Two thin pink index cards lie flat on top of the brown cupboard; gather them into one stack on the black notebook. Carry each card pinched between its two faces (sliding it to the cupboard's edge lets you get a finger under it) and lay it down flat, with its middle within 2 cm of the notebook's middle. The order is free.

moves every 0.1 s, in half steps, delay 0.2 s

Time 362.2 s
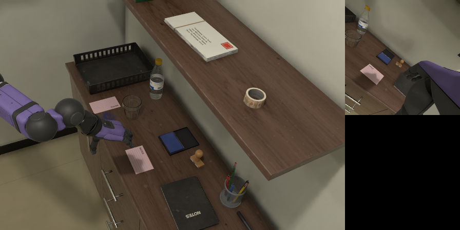C545 R471715423499600500588501547093t515490622i521603619m504605623r487605619l472601598e384667432

hold
Rt507504501i500503499m500501500
Rt534523501i501509496m500510498r500504498
Rt556553489i503523487m500522492r498514493l497504497
Rt552579469i505530479m500531485r497523486l494509493
Rt517588454i504527478m501530481r496529478l491515487
Rt487568459m501520485r497521483l491515485
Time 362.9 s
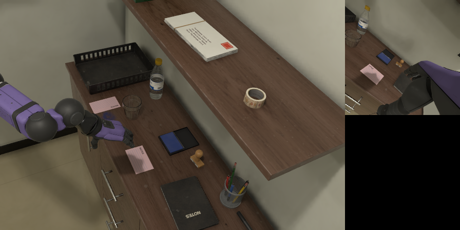C545 R471715423499600500588501547089t547510623i522613615m504615621r487610617l471602598e384667432

Rt481536478i501503497m500511491l495506493
Rt488511494i501498503m500504497r499505494l498502498
Rt495497506i501490510m500482514r500495505l500498502
Rt490488514i503488511m500425521r502450523l502479515
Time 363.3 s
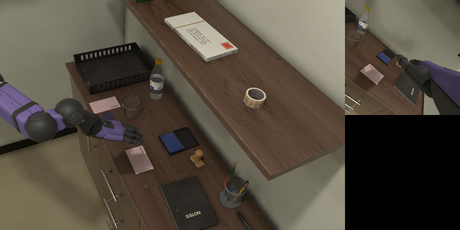C545 R471714423499600500588501547028t564599576i526639594m505645602r483638597l461618584e384667432

Rt482482517i502479515m501392488r506403506l511438515
Rt478482513i502484511m501406459r508401473l517420490
Rt482490506m501452457r502434455l516433469
Ri500492504r501475462l512468468
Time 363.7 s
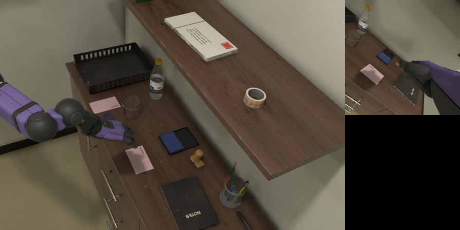C545 R471715423499600500588501547000t551590589i529625607m504578623r489593619l465595600e384667432

Rt497497500m500497491l506492484
Rt499497500m500499493l502499495
R498500519t500497501r500499497l501499497
R493500548501500498500t500499500m500500497r500500497l502500497
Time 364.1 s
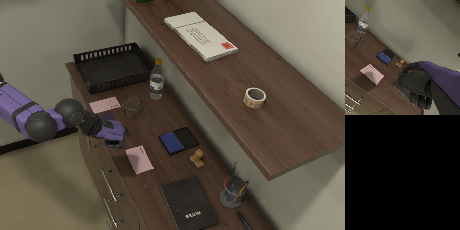C545 R471714423499600500588501547000t533580595i529611615m505530580r491527572l480529571e384667432

R487502580502498496500r500500498
R486500597503498495500t499500500l502500498
R484500605504498495500l501500498
R486500606504498495500l501500498
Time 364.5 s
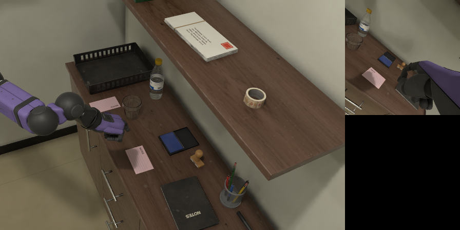C545 R469715432501600500588499547000t533578595i529610615m505529574r492526568l481529567e381670437

R484502605504498495500l501500498
R486502606504498495500l501500498
R484500605503498495500
R486500606503498495500
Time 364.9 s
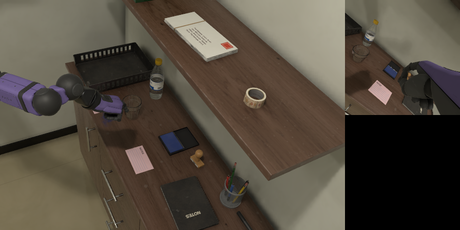C545 R467714454504600502588495548000t532578595i529610616m505529574r492526568l481529566e375677449

R484500607505498494500
R484500605505498494500
R484500605503498495500
R486500606503498495500
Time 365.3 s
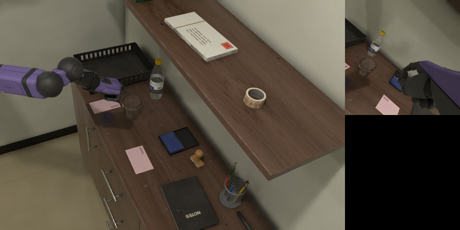C545 R464714476508600505587491549000t532578595i529610616m505529574r492526568l481528564e367681458

R484500605503498493500
R484500605505498494500
R484500607
R486500606503500495500
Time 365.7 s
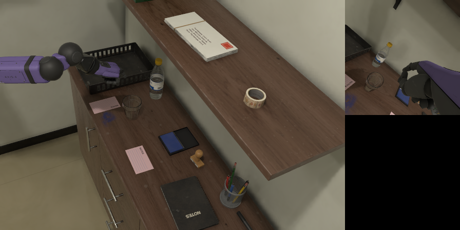C545 R462715498511599507586487550000t532578595i529610616m505529574r492526568l481528564e359683465

R484500605503498493500
R483500603503498493500
R487500591503500495500
R489500576503500495500
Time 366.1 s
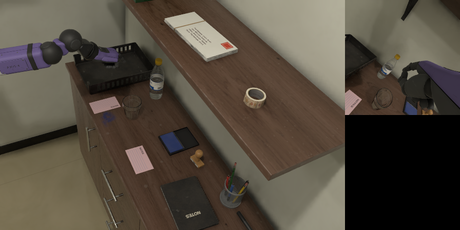C545 R459715520514599509584483551000t532578595i529610616m505529574r492526568l481528564e354684470

R493500548
R497500521
hold
hold
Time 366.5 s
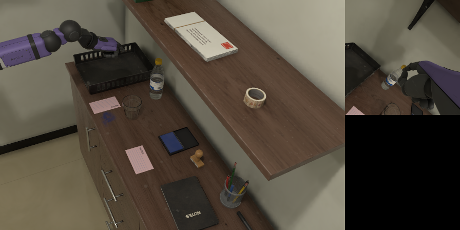C545 R457715536518598510584480551000t532578595i529610616m505529574r492526568l481528564e354684474

hold
R500502500
R500508500e500510500
R500518500e502520501
R500528500e502530501
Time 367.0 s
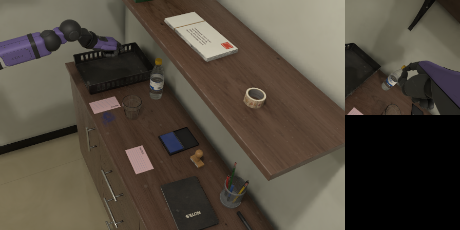C545 R457715536518598511584479551000t532578595i529610616m505529574r492526568l481528564e354684474

R502536501e502536501
R500546500e500542500
R500554500e498544499
R500552500e498544499
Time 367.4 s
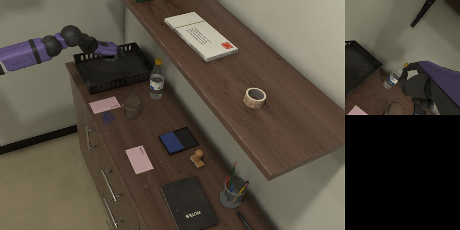C545 R457722536518598511584479551000t532578595i529610616m505529574r492526568l481528564e354689474

R500548500e500544500
R500544500e500544500
R500544500e500544500
R500544500e500544500
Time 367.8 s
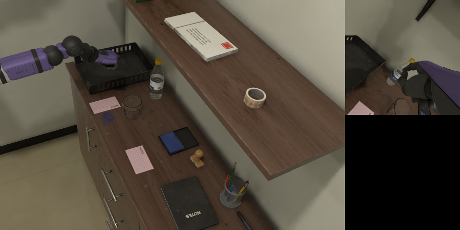C545 R457732536518598511584479551000t532578595i529610616m505529574r492526568l481528564e354698474

R500542500e500544500
R500542500e500544500
R500544500e500544500
R500544500e500544500
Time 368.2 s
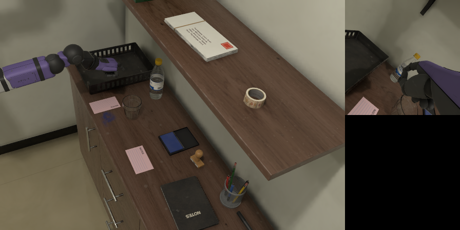C545 R457741536518598511584479551000t532578595i529610616m505529574r492526568l481528564e354707474

R500542500e500544500
R500542500e500544500
R500546500e500544500
R500544500e500544500
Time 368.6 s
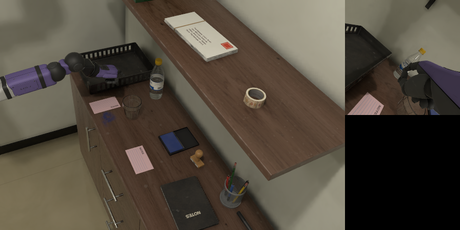C545 R457750536518598511584479551000t532578595i529610616m505529574r492526568l481528564e354716474

R500542500e500544500
R500542500e500544500
R500544500e500544500
R500546500e500544500
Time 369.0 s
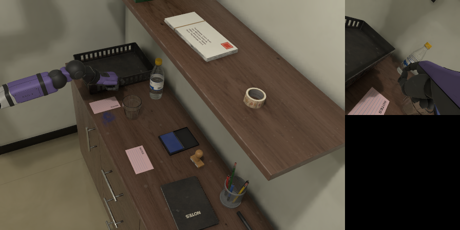C545 R457759536518598511584479551000t532578595i529610616m505529574r492526568l481528564e354726474

R500544500e500544500
R500542500e500544500
R500542500e500544500
R500544500e500544500
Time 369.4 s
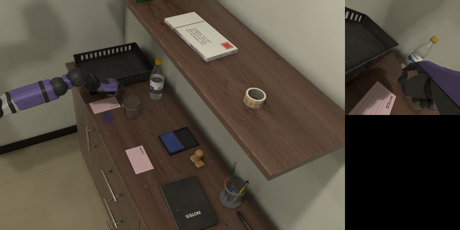C545 R457769536518598511584479551000t532578595i529610616m505529574r492526568l481528564e354735474

R500542500e500544500
R500536500e500544500
R500526500e502538501
R500516500e502524501
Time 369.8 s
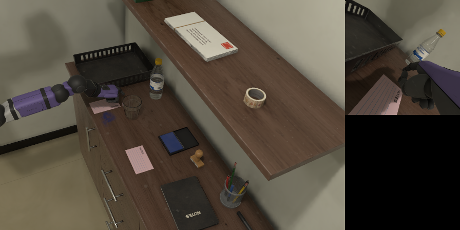C545 R457777536518598511584479551000t532578595i529610616m505529574r492526568l481528564e354744474

hold
hold
R500504500
R499514497
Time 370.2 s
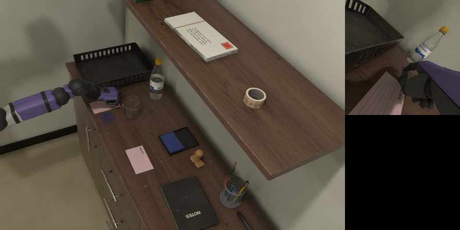C545 R457780536518598511584479551000t532578595i529610616m505529574r492526568l481528564e355749474

R499526497
R498534495
R498536495
R497532497
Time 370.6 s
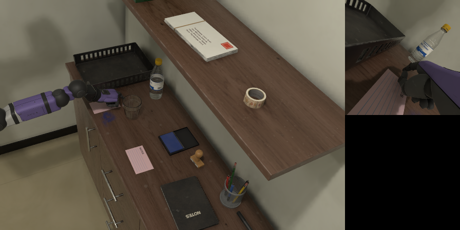C545 R457783536518598511584479551000t532578595i529610616m505529574r492526568l481528564e354749474

R497532497
R497528497i499497501
Ri499497502
Ri499495503
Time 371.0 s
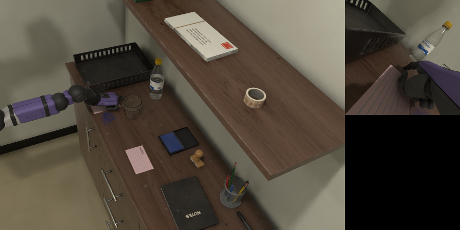C545 R457787535520597513583476551000t532580593i530616613m505529574r492526568l481528564e353749473

Rt500497503i499494504
R497518497t500496504
R495506497t501495505i499488505
R490494498495500506500t501495506i498486506
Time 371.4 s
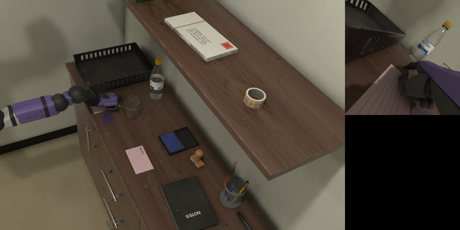C545 R457787535520597513583476550000t532581591i530618612m505529574r492526568l481528564e352750472

R481492498t501495505i498486506
R473498496t500499501i499488505
R461504489497498503500t499501498
R452506480t499502498i500493502
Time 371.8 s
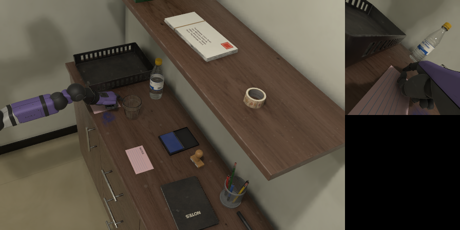C545 R455785535519597512583478551000t533576597i528610616m505529574r492526568l481528564e352750472

R446508473
R448508474t500501499
R456506475i500494502
R464504479
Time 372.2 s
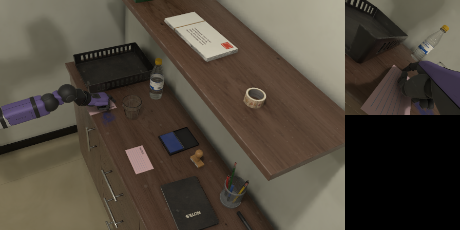C545 R446785532519598512583478551000t532577595i529609616m505529574r492526568l481528564e344750469

R477498487
R485488493
R474476495500500500500
R452466489503502495500i499500500
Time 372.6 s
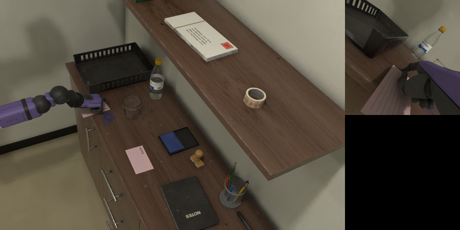C545 R440784528518598511583478551000t532578595i529606617m505529574r492526568l481528564e337751465

R424468483506502492500i500505498
R411476479506502492500i500507498
R419484480506502492500i501505498
R437490484503502493500
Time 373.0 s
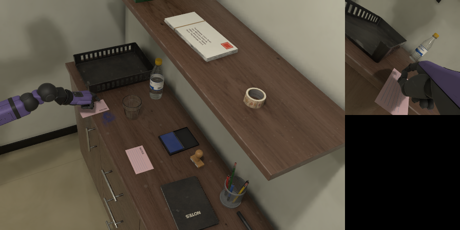C545 R429778526522596514583474550000t532578594i528606617m505529574r492526568l481528564e329750459

R467496491
R488500497501500498500
R501500503
hold
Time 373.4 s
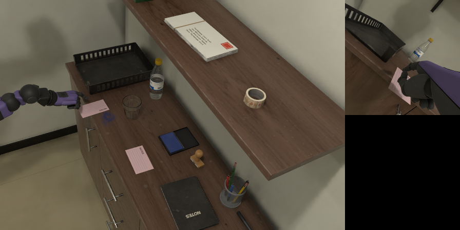C545 R418776523526595515582469549000t532578594i529610615m505529574r492526568l481528564e319746448

hold
R500500500t500494507i499499501m500501505
Rt497470523i497497502m500511526r500501502
Rt491441529i496495503m500535544r500501503l501501502
Rt487428522i496495503m501565543r500503507l501502504
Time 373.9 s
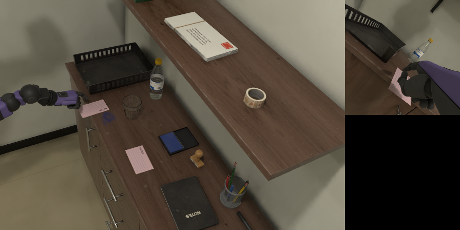C545 R418776524527595516582469549000t533577595i529610616m505529575r492526568l481528564e319746447

Rt487442508m501563525r500502505
Rt489462498m501543506l501501502
Rm500520498r500501502l501501501
Rt497492498l501501501
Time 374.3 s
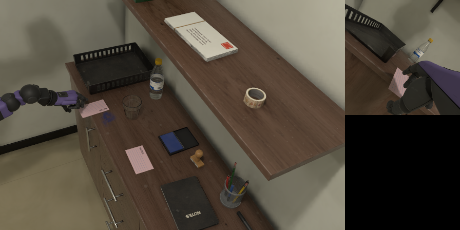C545 R418776524527595516582469549072t521508625i524604619m506585624r492529574l481530568e319746448

R500500500501500498500t499502499i500496501m500497499r499502503l501502503
R505506503503500493500t500511500i500489503m500487500
R511512505509500485500t500512500
R514518504515500476500t500511500m500487501
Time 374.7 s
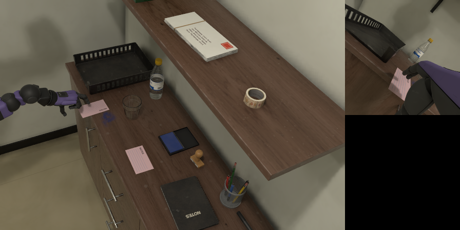C545 R418776524527595516582469548093t515491622i524603619m506604622r492530576l482531569e319746447

R513522501518500471500t500511500i500491502m500487501
R511522501519500469500t500511500i500485501m500488500
R511520501520500467500t500509500i500484501m500488500
R511514501521500468500t500506500m500487500
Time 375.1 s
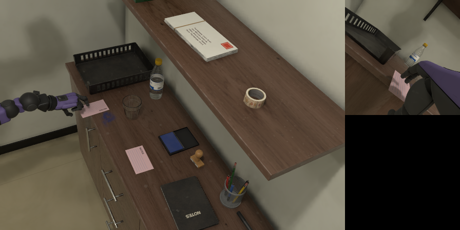C545 R421779525541588524576453545069t515505622i524592622m506587623r491531578l481532571e316745445

R509510500521500468500t500505500i500491500m500494500
R509504500520500467500t500505500i500493500m500494500
R509502500520500467500t500507500i500494500
R509498500517500473500t500508500
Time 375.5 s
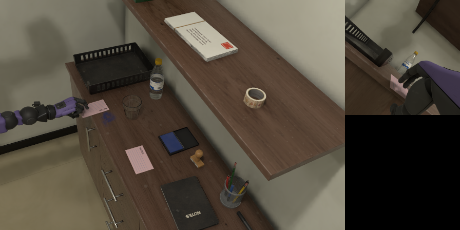C545 R424782525559573535562431537044t515515622i524576623m506572623r491531578l481532571e314744445

R508496502514500480500t500499499i500497499m500498499l501501500
R504498502508500488500t500506498i499495499m500496498r500500498l501500498
Rt500502500i500499500m500499500r500501500l501500500
R500500500t500510499i499497500m500497500r500500498l501500499
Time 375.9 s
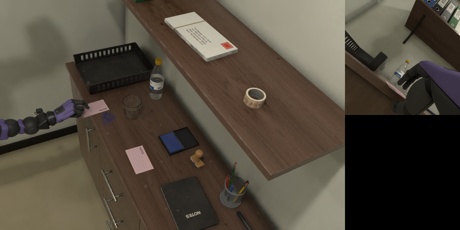C545 R426781525572555543547417528032t515522622i524569623m506569623r491531578l481532571e316745447

Rt501514497i499495499m500495499r500499496l502499497
Rt500502500i500497500m500497500r500500501l500501501
R498496499t500501501i501498500m500496500
R496492498t499499502
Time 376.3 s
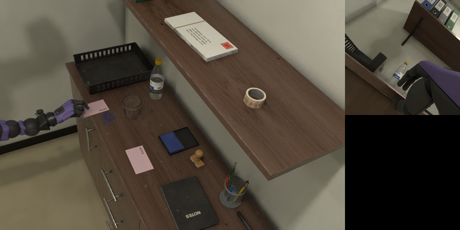C545 R426781525573553543546415527021t515530621i523565623m506566622r491531576l482532569e317746448

R496488498i500497500m500497501
R496486498t500504500m500496500l501500500
R498488499t500505500i500497500m500496500
R498490499i500497499m500495500
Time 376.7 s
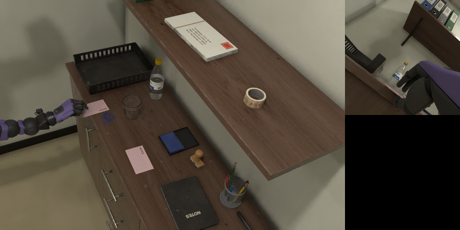C545 R425780525573553543546415527016t515531622i524563623m506562623r491532578l481533571e316745447

R500492500t500504500i500496499m500496500
R500492500t500504500m500496500
R501494498t500504500i500501500m500495500
R498492499t500504500
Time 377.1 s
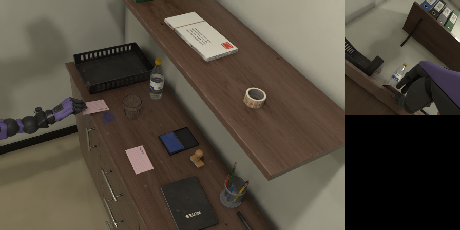C545 R425777525573553543546415527006t515536622i524559622m506556623r491532578l482532571e315745446

R500490500501500498500t500504500
R500484500502500496500t500499500m501500500
R502468501503500493500i500502501
R500452500504500491500t500506497m500496498r500499498l501500499
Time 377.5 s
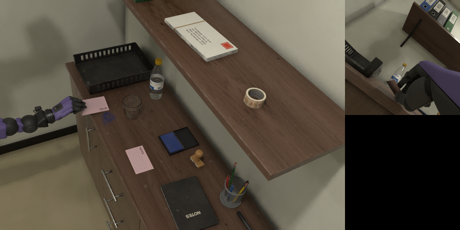C545 R425776525573553544545415527001t515540622i524559622m506553623r491532578l482532571e315745446

R500446500506500492500t501514494i499498499m499493496r500499496l501499496
R498446499505500494500t502519492i499494498m499491495l502499496
R498450499505500494500t501515494m499491496r500499496l502499496
R498456499t501513495m499491496r500499496l502500496
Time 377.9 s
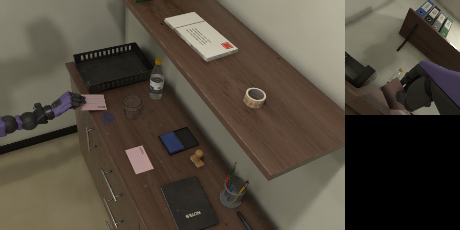C545 R425767525576548545541412524000t516542621i523561623m506551622r492531577l482532569e313744445

R500474500502500496500t500512495m498490495r500499496l501499496
Rt500512494r500499496l501499496
Rr500499496l501499496
hold
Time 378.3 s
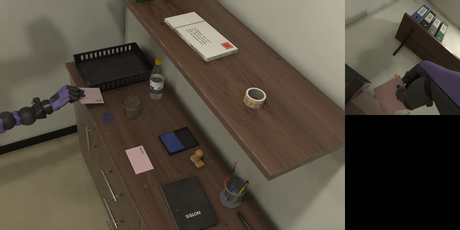C545 R425758525577544546538410522000t517544621i523560622m507551623r492530573l484531564e312744444

R502498496500502500500i499495499r500499496l500500498
R513494477500508500500
R526490453500514500500t499512495r500499496l500501498
R539488430500520500500
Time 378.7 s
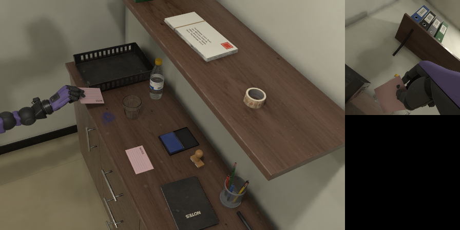C545 R425758525578544546538410522000t516545620i523560622m505550622r492529569l484530559e312744444

R548484416500524500500
R552482407500526500500r500500497
R553482404500528500500
R553482404500528500500
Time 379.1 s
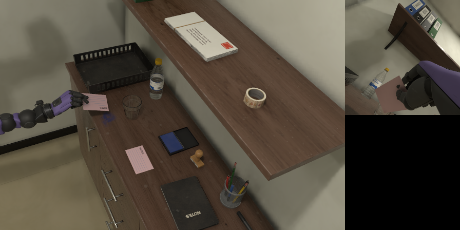C545 R433756511583544535540410517000t516544621i523560622m505550622r492528566l483531557e308743450

R557482405500528500500
R561484407500526500500
R564488409500524500500t498512494r500501498
R567494412500522500500
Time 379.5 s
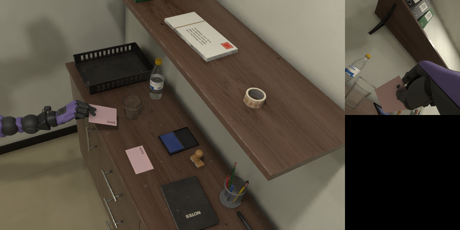C545 R444752491588544519543410509000t516544621i523560622m505550622r492528565l483531557e307744461

R572498416500522500500
R577502419500520500500
R581504421500520500500
R583508421500518500500
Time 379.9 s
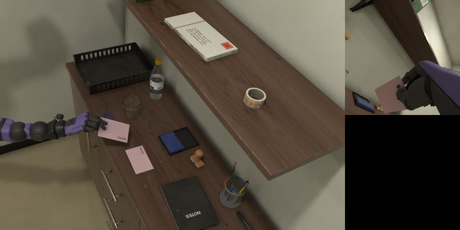C545 R457751472590544505544410502000t516544621i523560622m505550622r492529564l483531557e317748467

R582508423500518500500
R582508423499516502500
R584506424499516502500t497512495
R585506425499516502500
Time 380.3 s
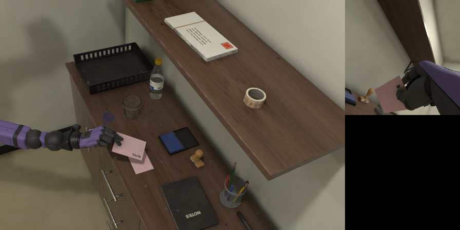C545 R474752455590544493543410496000t516544621i523560622m505550622r492529564l483531557e334750467

R588504428500514504500
R589502431501512507500
R593500433502510510500
R594500435503506512500
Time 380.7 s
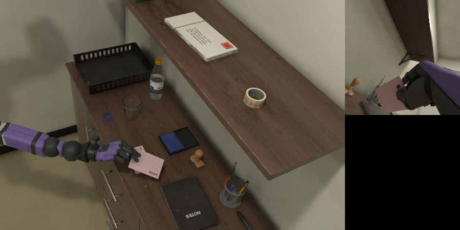C545 R492753439588545484544411492000t515544621i523560622m505551622r492529564l483531557e353750463

R596496441503504512500
R593496442502504514500
R588496448503504512500
R571498456502504510500
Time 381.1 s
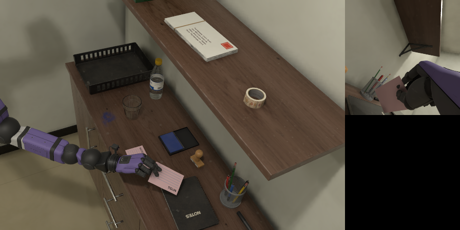C545 R511754425583552481550414488000t515544621i523560622m505551622r492529564l483531557e374744457

R554498465500502509500
R528500482t496511494
R511500494501500503500
hold
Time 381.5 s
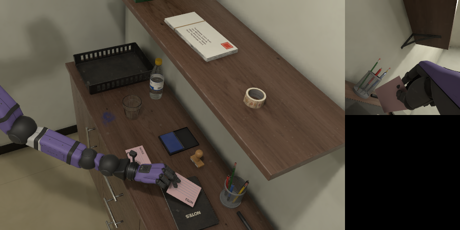C545 R526753416579558479556418485000t515544621i523560622m505551622r492529564l483531557e391734450

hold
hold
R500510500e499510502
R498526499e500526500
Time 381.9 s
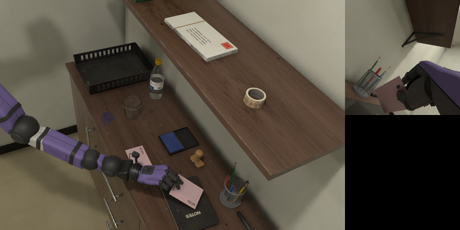C545 R528753415578559480557419485000t515544620i523560622m505550622r492529564l483531557e393732450

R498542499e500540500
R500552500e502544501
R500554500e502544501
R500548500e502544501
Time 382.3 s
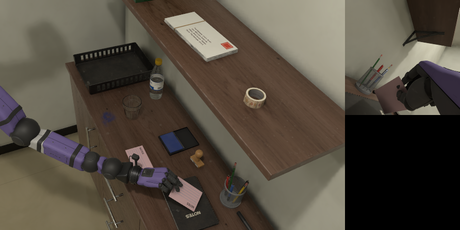C545 R527758415578559480557419485000t514544621i523559622m505551622r492529564l483531557e393737450

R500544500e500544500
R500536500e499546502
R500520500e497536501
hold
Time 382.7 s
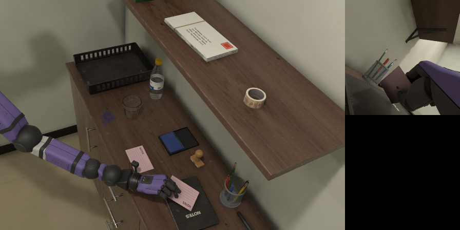C545 R527769415578559480557419485000t513543621i523559622m505551622r492529564l483531557e393746450

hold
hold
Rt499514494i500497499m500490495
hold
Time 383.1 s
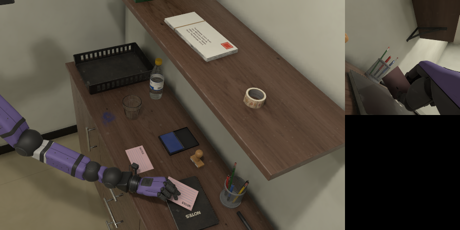C545 R527771415578559480557419485000t513542621i523558622m505551622r492529564l483531557e393751450

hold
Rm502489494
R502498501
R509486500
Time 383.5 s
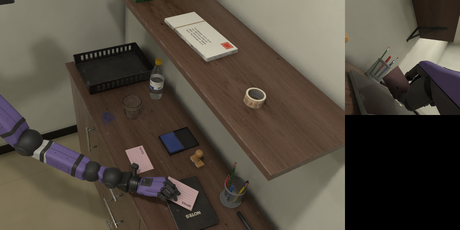C545 R527771415578559480557419485000t513542621i523559622m502550622r492529564l483531557e393750450

R517472497t496515493m498495497
R525464494
R532466488
R542476482t497514493m498493496
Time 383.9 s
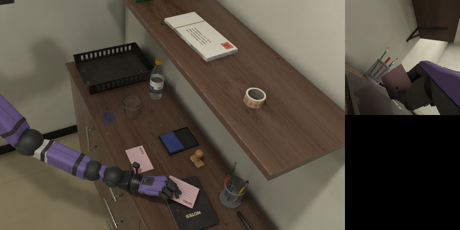C545 R529769414578559480557419485000t515542621i523558622m508550622r492529564l483531557e394749449

R550486477
R550500477
R536512484m499491496
R514522493
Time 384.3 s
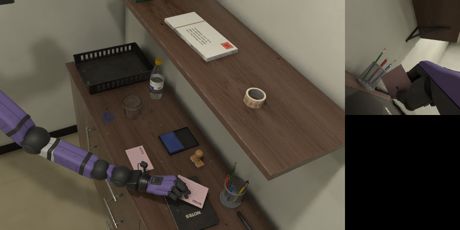C545 R537763411578559480557419485000t515543621i523558622m506551622r492529564l483531557e403741446

R496528500
R486530502
R486524502
R491514500
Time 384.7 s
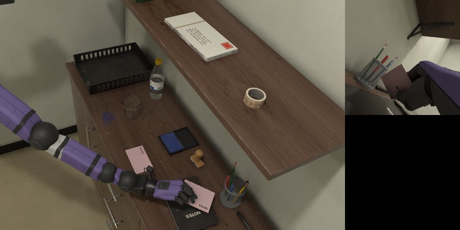C545 R541767409578559480557419485000t515543621i523558622m507550622r492529564l483531557e410732443

hold
R500500500
hold
hold
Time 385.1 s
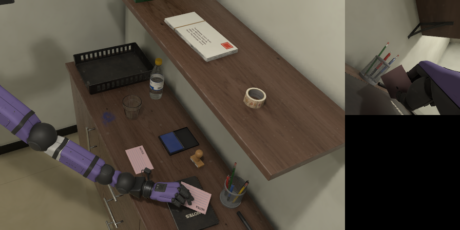C545 R540770409578559480557419485000t515543621i523558622m507550623r492529564l483531557e409734444

R504504500503500512500t498510496i500498500m499495497
R507506499505500522500t500502499i500499500m500499499r500500499l501500500
R507504499507500528500t500499500i500501500m500501500r500500499l500501500
R503504499507500528500t500498500i500504500m500502500r499500500l500500501
R497502501507500528500t499497500i500507501m500503500r499500500l500500501
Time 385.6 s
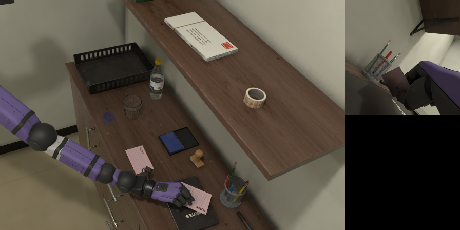C545 R540771409574565481563424484000t515542621i523558622m507551623r492529564l483531557e409734444

R492502503505500527500t499494500i500506500m500506500r500500502
R485502504505500522500t499485499i500513500m500516499r500501505l500499505
R478502505506500520500t500484499i500510500m499518498r500501506l500500509
R473502505504500520500t500489500i500506500m499513499l500500506
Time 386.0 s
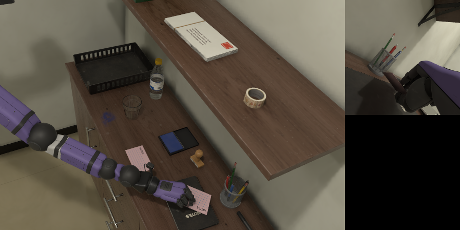C545 R539772410560578484576438480008t515537622i523564623m508557623r492529565l483531557e409734444

R473500505504500520500t500497501i500499500m499503500r499501503l500500506
R472502509505500518500t500502501i500496500m499497501r499501503l500500505
R470500508504500515500m500497501
R468500507503500512500r500501503
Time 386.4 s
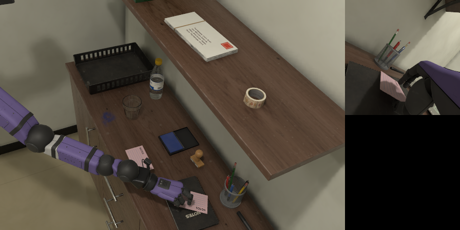C545 R534773411548587487584450478035t515523622i523573623m507573622r492530572l483531564e406738445

R468496507502500510500r500501503l500501502
R468484507l500501502
R467470509501500503500
R468456507r500500501l500501502
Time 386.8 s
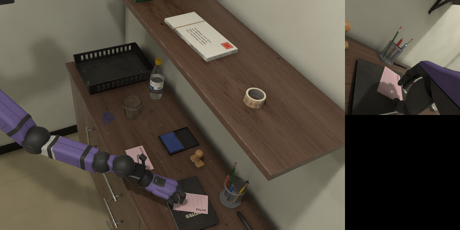C545 R527773413540591489588458477029t515526622i523569623m507570623r491531576l482531568e402742446

R471446506
R478450505
R484462506
R492478503
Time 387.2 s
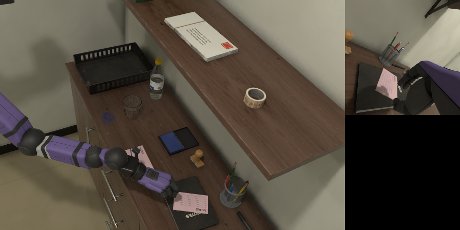C545 R520764414539591490588459477029t515526622i523569623m507570623r491532578l482532570e397746447

hold
hold
hold
Ri501501500
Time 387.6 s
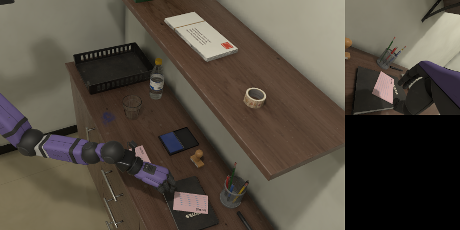C545 R518759415539591490588459477029t515526622i523569623m507570623r491532578l482532570e397747447

Rt515505500i502512500m500505501r500500501
Rt539524493i503538494m500527502r499506515l500501505
Rt550544479i503555483m499556493r493546539l492520526
Rt537558463i501554473m498567478r492585530l482558530
Rt504560456i500533478m498548478r492595503l476578509
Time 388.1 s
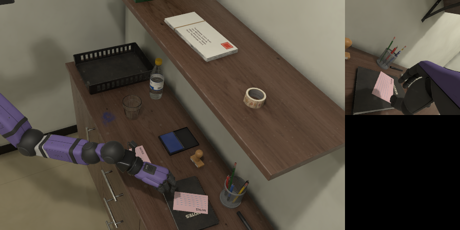C545 R518759415539591490588459477034t531531622i525583623m507577625r491532582l482532571e397747447

Rt490540469i500515487r498565483l485568488
Rt488518486i500506493m499510491l494528489
Rt493503500i501500500m500498502r500509492l500509493
Rt495493510i502491508m500458521r501485510l500496503
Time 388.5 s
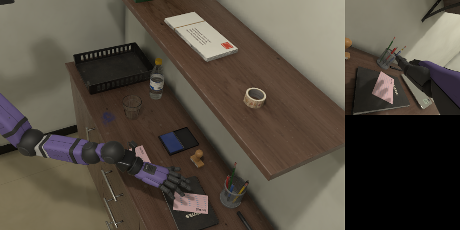C545 R518759415539591490588459477026t564598577i526636597m505643605r482628605l460606594e397747447

Rt490486516i502479517m500405509r504432517l506465514
Rt481480516i502480515m501395473r508399487l516429501
Rt480484511i501482512m502426457r507412459l519424477
Rt485491505r505453453l511448464
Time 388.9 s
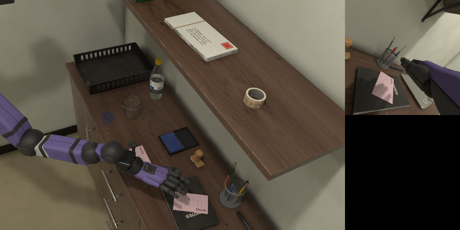C545 R518759415539591490588459477005t554596584i528629604m504604624r484615613l461606594e397747447

Rt492497501m500494487r502488477l507481474
Rt498498499m500497491r501498491l506498492
R497502501m500499493r500499495l502499494
R477510507t500497500m500499494
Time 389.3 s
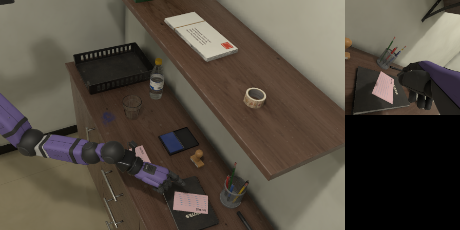C545 R518759415539591490588459477000t533581595i529611616m506530582r491527573l479529570e397747447

R456522515501502503500t500497501l501500497
R434532524502502505500l501500499
R425534534502498505500
R421530547501494507500l501500499
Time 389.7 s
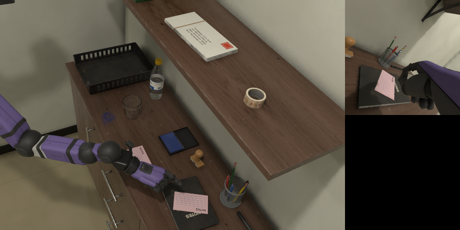C545 R514761416539592490589460476000t533579594i529611616m506529574r492526568l481528565e393750449

R420528558500488509500
R426520569500482509500
R429518573501480507500
R433516577501478507500
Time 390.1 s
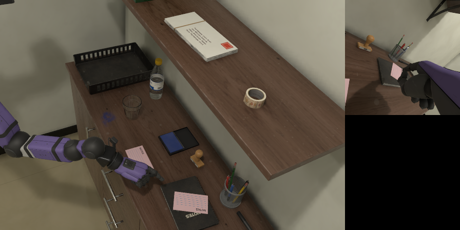C545 R498767426535593492591464479000t533578594i529611616m506529574r492526568l481528564e379759454

R442518577500478509500
R465520572502482510500
R488522569502484510500
R510524569502484510500
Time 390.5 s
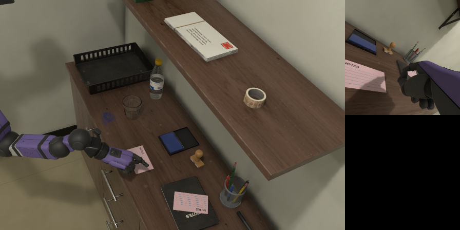C545 R484771442531595496595469493000t533578594i529611616m506529574r492526568l481529564e368764457

R524524566502486510500
R528526559500488509500
R525528551499490506500
R516530532500494504500
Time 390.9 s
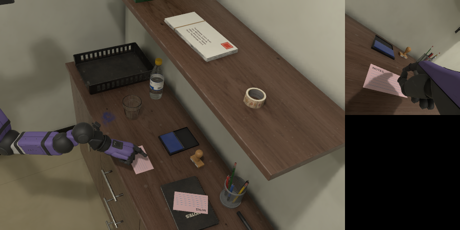C545 R484776455524597500597476503000t533578594i529611616m506529574r492526568l481529564e370763459

R509532515
R503532503
R499532502
R500518500
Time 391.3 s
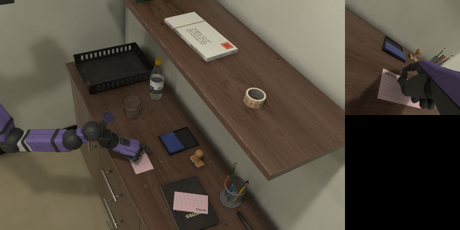C545 R488782463521598501598479507000t533578594i529611616m506529574r492526568l481529564e372763461

hold
hold
R487504494i499498500
R475504488
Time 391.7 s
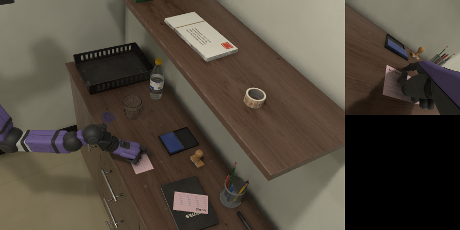C545 R488785463522598502597478507000t533578594i530612615m506529574r492526568l481529564e371763462

R460504482i499497501
R453504478
R449502476i500497501
R450502475
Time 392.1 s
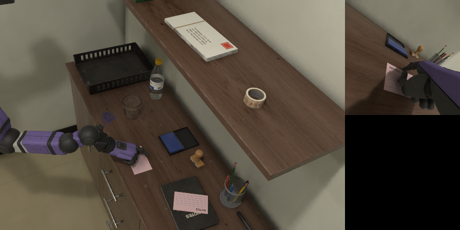C545 R484786461522598502597478507000t533578594i529613614m506529574r492526568l481529564e367764461

R450502475i499496502
R452504476i499494503
R458504481
R467502485i499495502
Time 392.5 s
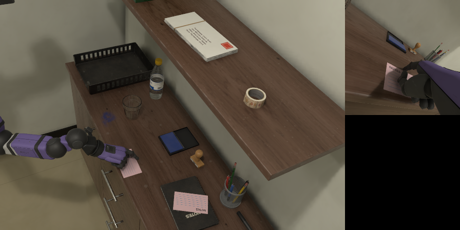C545 R474786456522598502597478507000t533578594i529613614m506529574r492526568l481529564e360766460

R480494491i499494503
R489484495
R484468497502496496500
R469456496502492490500i500499500
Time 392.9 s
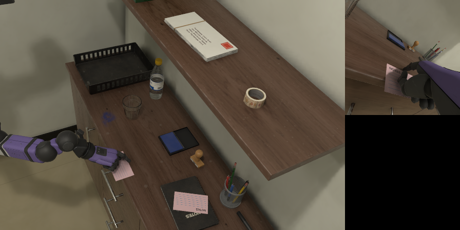C545 R467785453522598502597478507000t533578594i529611615m506529574r492526568l481529564e356767460

R455464497501490487500i501503499
R458476500501492487500
R475490502
R491496500501498498500i500501499
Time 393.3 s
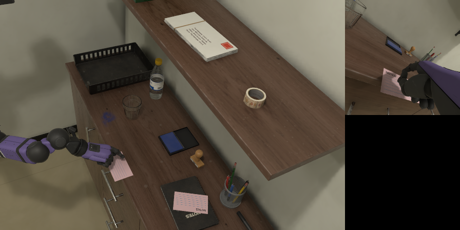C545 R461778452527596503596472511000t533578594i528608617m506529574r492526568l481529564e354767459

Ri500501499
Ri500500499
hold
Rt499493507i499499501m500501505
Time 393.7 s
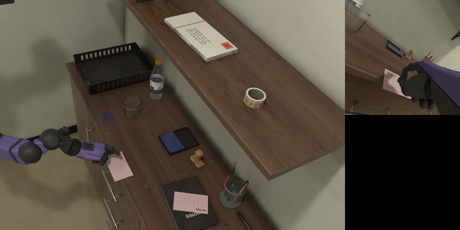C545 R458776453531595504594469513000t533578594i529610616m506529574r492526568l481529564e352768460

Rt496470523i497497502m499511526r500501502l501500501
Rt491440529i496495503m499536543l501501502
Rt488428521i496494503m501566542r500503506l502501502
Rt487442508m501563524r499505508l501503505
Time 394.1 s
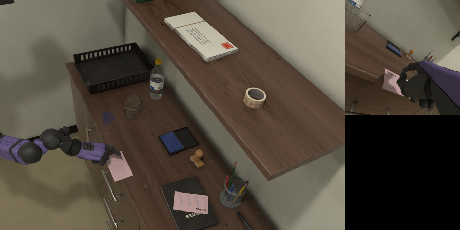C545 R458776453530595504594469513000t532570602i528609616m505530582r492526568l481528564e352767460

Rt489463498m501543507
Rm501519499
hold
R500502500501500498500t499502499i500497501m500496499l501501501
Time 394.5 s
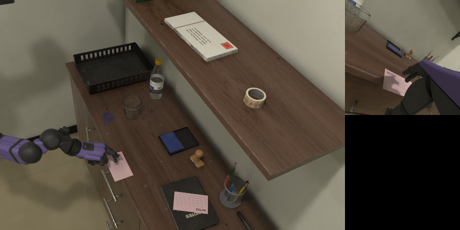C545 R458776453530595504594469513088t518498624i524604619m506598624r491530576l481531569e352767459

R507504499502498490500t500512500i500489503m500488500
R514510498504494482500t500513500m500488500
R515516496505492474500t500513500i500490502m500487500
R516520494509492467500t500512500i500491501m500488500
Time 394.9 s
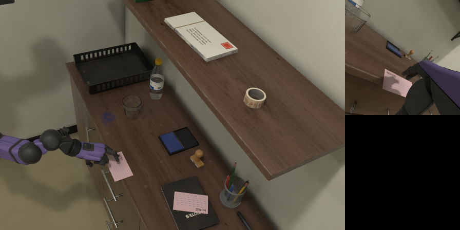C545 R459777453533594505593467513089t515495622i524600620m506599623r491531578l481532570e351768460

R512522492509492462500t500510500i500485501m500488500
R513520491509492462500t500508500i500484501m500488500
R515514491509492462500t500505500i500486500m500488500
R514508493508492464500t500505500i500490500m500490500
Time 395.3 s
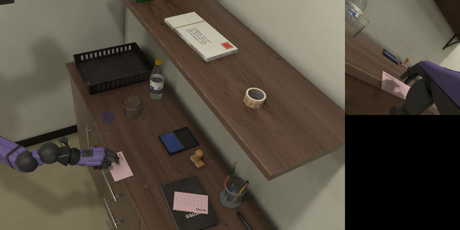C545 R463780452552585512583447516059t515511622i524586623m506583623r491531578l481532570e344768464

R513504495510492465500t500505500m500495500
R513502495510492465500t500507500m500497500
R511500494508494468500t500508500
R508498497505494474500t500500499i499498500m500497500
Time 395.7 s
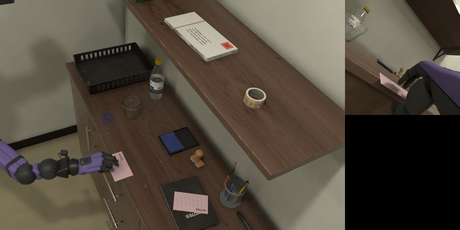C545 R466781451571568520566427517038t515517622i524571623m506571623r491531578l481532570e343768464

Rt500506498i499495499m500495499r500499497l501500498
Rt500502500i500499500m500499500r501500500l501501500
Rt501509499i500497499m500498499r500499498l501500499
Rt500501501i500503500m500503500r500500501l501501502
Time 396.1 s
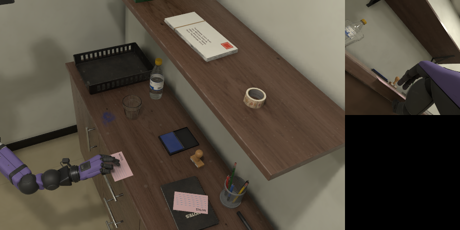C545 R468781450581553526551415516031t515522621i523568623m506568623r491531578l481532570e346768462

Rt500502500i500497500m500497500
R498496499t499502501i500498501m500497501
R496492498t499504500l500500501
R496488498i500495499m500496500
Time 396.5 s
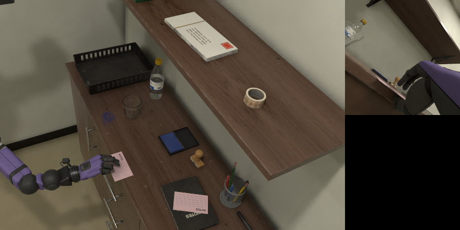C545 R468781450581553526551415516025t516527621i523568623m506568622r491531578l482532570e346768462

R498486499t500504500i500494499m500495500
R498488499t500504500m500495500
R498490499i500498500m500495500
R498492499t500504500i500498500m500495500
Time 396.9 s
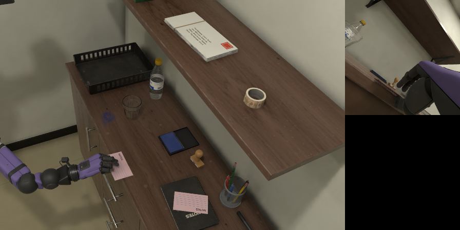C545 R468778450581553526551415517015t515531622i524561622m506562623r491531578l481532571e346768462

R500492500501500498500t500504500i500496499m500495500
R499494502t500504500i500496499m500495500
R499492502t500504500i500496499m500496500
R500490500501500498500t500504500i500497499m500497500
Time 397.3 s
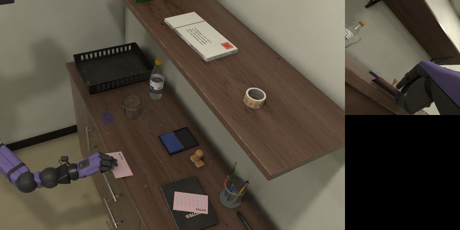C545 R468777450581553526551415516006t515536622i524558622m506556623r491531578l481532571e345768462

R502486501502500496500t500504500i500497499
R506478501503500495500t500501499i500501500
R512470503503500493500t501507497i499498500m499495498r500500498l501500499
R519466507502500490500t502513494i499495499m499492496r500499496l502499496
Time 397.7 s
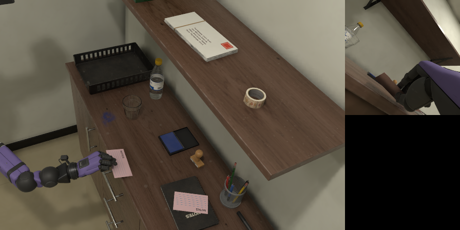C545 R468775450582552526549414516000t515539622i524554621m506552623r491531578l481532571e345768462

R523466508502500490500t502517493i498492498m499491495
R523466508503500493500t502515493r500499496l502499496
R517470506503500495500t501516493i498493497m499491495r500499496l502500496
R509482504r500499496l501500496
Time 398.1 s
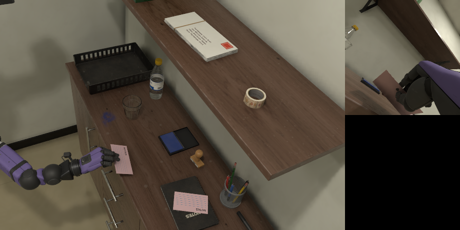C545 R471768451584546527544411514000t515541621i523553621m506550623r491531576l482531567e347768461

R504492502m500492496r500499496l501499496
R500498500r500499496l501499496
Rr500499496l501500496
R503502497r500499496
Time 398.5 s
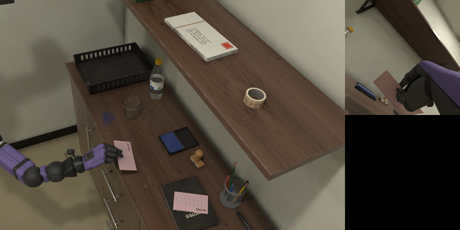C545 R474764452586544527542410513000t515541621i523553620m504550622r492529572l483531562e348768461

R519502482500508500500r500499496
R540500466500514500500r500500496l500501499
R560498451500520500500
R572498439500526500500
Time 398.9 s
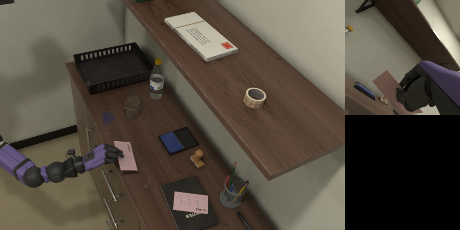C545 R475764451586544526542410512000t515541621i523553620m506550623r492528568l484530558e349768460

R579498433500530500500r500500497
R582500432500530500500
R585500431500530500500
R585500431500530500500
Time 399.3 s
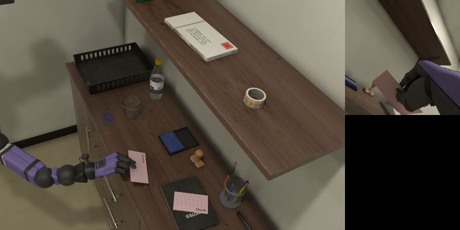C545 R489764438589544511544410505000t515541621i523553620m506550623r492529566l483531557e358766456

R588500437500528500500
R593500446499526502500
R601498458498524504500
R602498470500520504500
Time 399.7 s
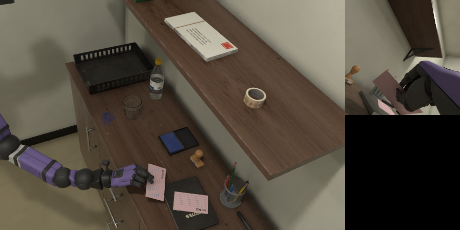C545 R506764424590544494544410496000t515541621i523553620m506550623r492528565l483531557e372762452

R599500482500516504500
R588502486500514504500t500515494
R566514491500510509500
R543526493503504512500
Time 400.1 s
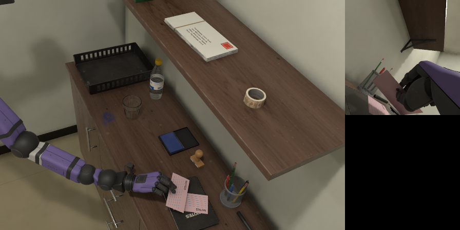C545 R527764416587546482545411490000t515541621i523553620m506550623r492528565l483531557e392751449

R520530496504502515500
R505524498502500514500
R497518503503500512500
R493516501503500512500
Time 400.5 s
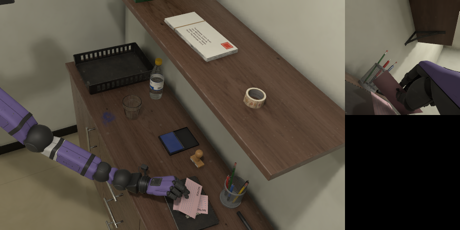C545 R537768414583552479550415487000t515541621i523553620m506551623r492528565l483531557e404741447

hold
hold
hold
R503500499504500511500t500508497i500497499m500495498r500500499l501500500
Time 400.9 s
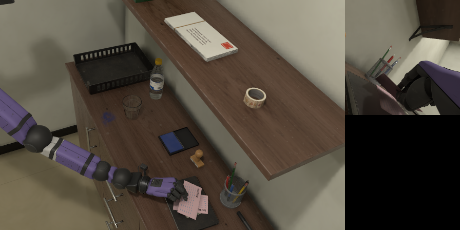C545 R536771415578559480557419485000t515541622i523552620m506551623r492528565l483531557e403742448

R505500498507500523500t499500500i500501500m500501500r500500499l500500499
R511498496507500532500t500499500i500502500m500502500r499500500l500500501
R511500496507500536500t500498499i500503500m500503499r499500500l500500501
R508500497509500537500t500497499i500504500m500503499r500500501l500500501
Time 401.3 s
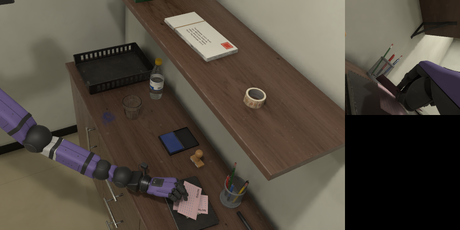C545 R536772415574565481563424484000t515540622i523552620m506552623r492528565l483531556e403742448

R503500499509500537500t500491500i501511502m500512500r500500503l500500503
R497500501508500535500t500486500i501516503m500518500r500500505l500500505
R492500503508500530500t500490500m500513500r500502509l500500509
R485502504505500522500i500507501l500500505
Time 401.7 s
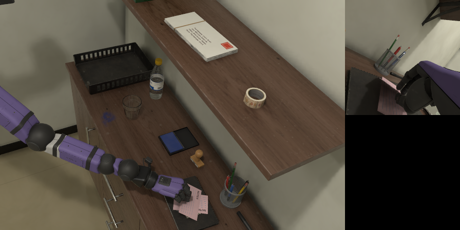C545 R537772414555583486580444479007t515536622i523558621m506557623r492528566l483531557e407738447

R480498506502500514500i500501500l500501507
R472486507501500507500i500499500r499501504l499501506
R470470508
R465454508r500501502
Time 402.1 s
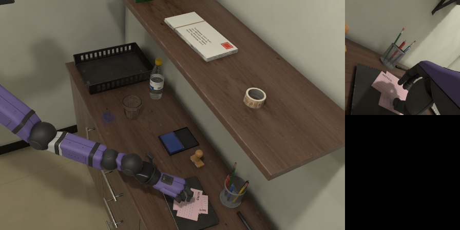C545 R534773415540591489588458477029t515526621i524570623m506570623r492530575l483531565e408736446

R465446508l500501502
R472450507
R480462504
R490480502
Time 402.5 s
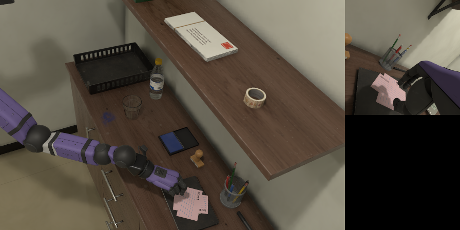C545 R527764417540591489588459477029t514526622i524569623m506570623r491531578l482532570e402742448

R495494502
hold
hold
R480486504501500498500t501495500i500505500m500505500
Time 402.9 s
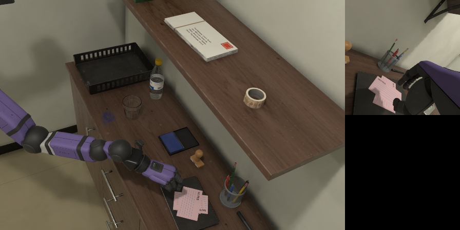C545 R524759418539591490588459477029t514526622i524569623m506570623r492531578l482533570e401744448

R458472509499500497500t501487500i500513500m500513500
R436464514500500496500t500479500i500521499m500520500
R430460518498500495500t500476500i500524497m500525500
R428458517498500495500t500476500i500522496m500523500
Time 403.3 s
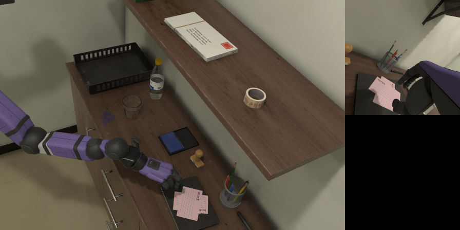C545 R520756419540591489588458477038t515521622i524574623m506575623r492531578l482533570e398746449

R432460519500500496500
R442466515500500496500t500491500
R456472510
R475484506m500501500
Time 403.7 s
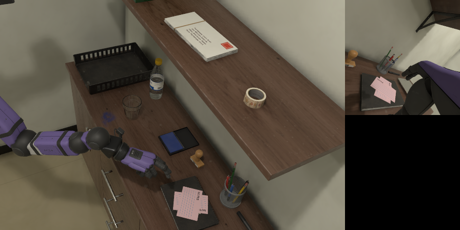C545 R506748422544589488586454477093t515493622i524601620m506602623r492531578l482533570e388754451

R492494503500500500500
hold
hold
hold
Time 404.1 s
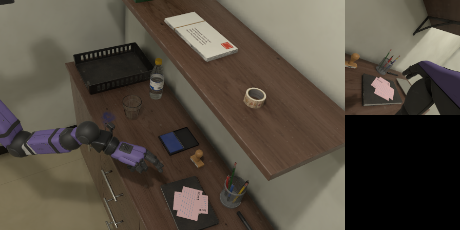C545 R500744424545588488585453478093t515490622i524603619m506605623r492531578l482533570e384756452

hold
hold
hold
hold
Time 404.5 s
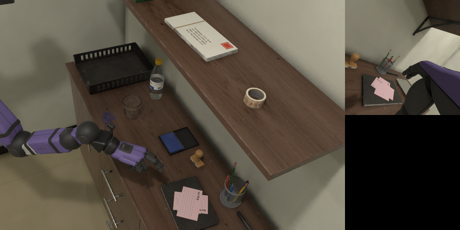C545 R500744424545588488585453478093t515490622i524603619m506605623r492531578l482533570e384756452

hold
hold
hold
hold
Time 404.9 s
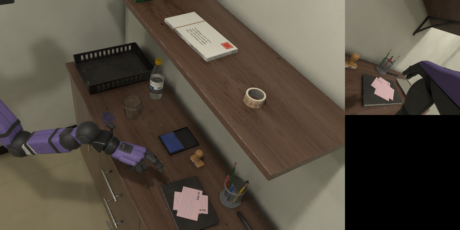C545 R500744424545588488585453478093t515490622i524603619m506605623r492531578l482533570e384756452

done
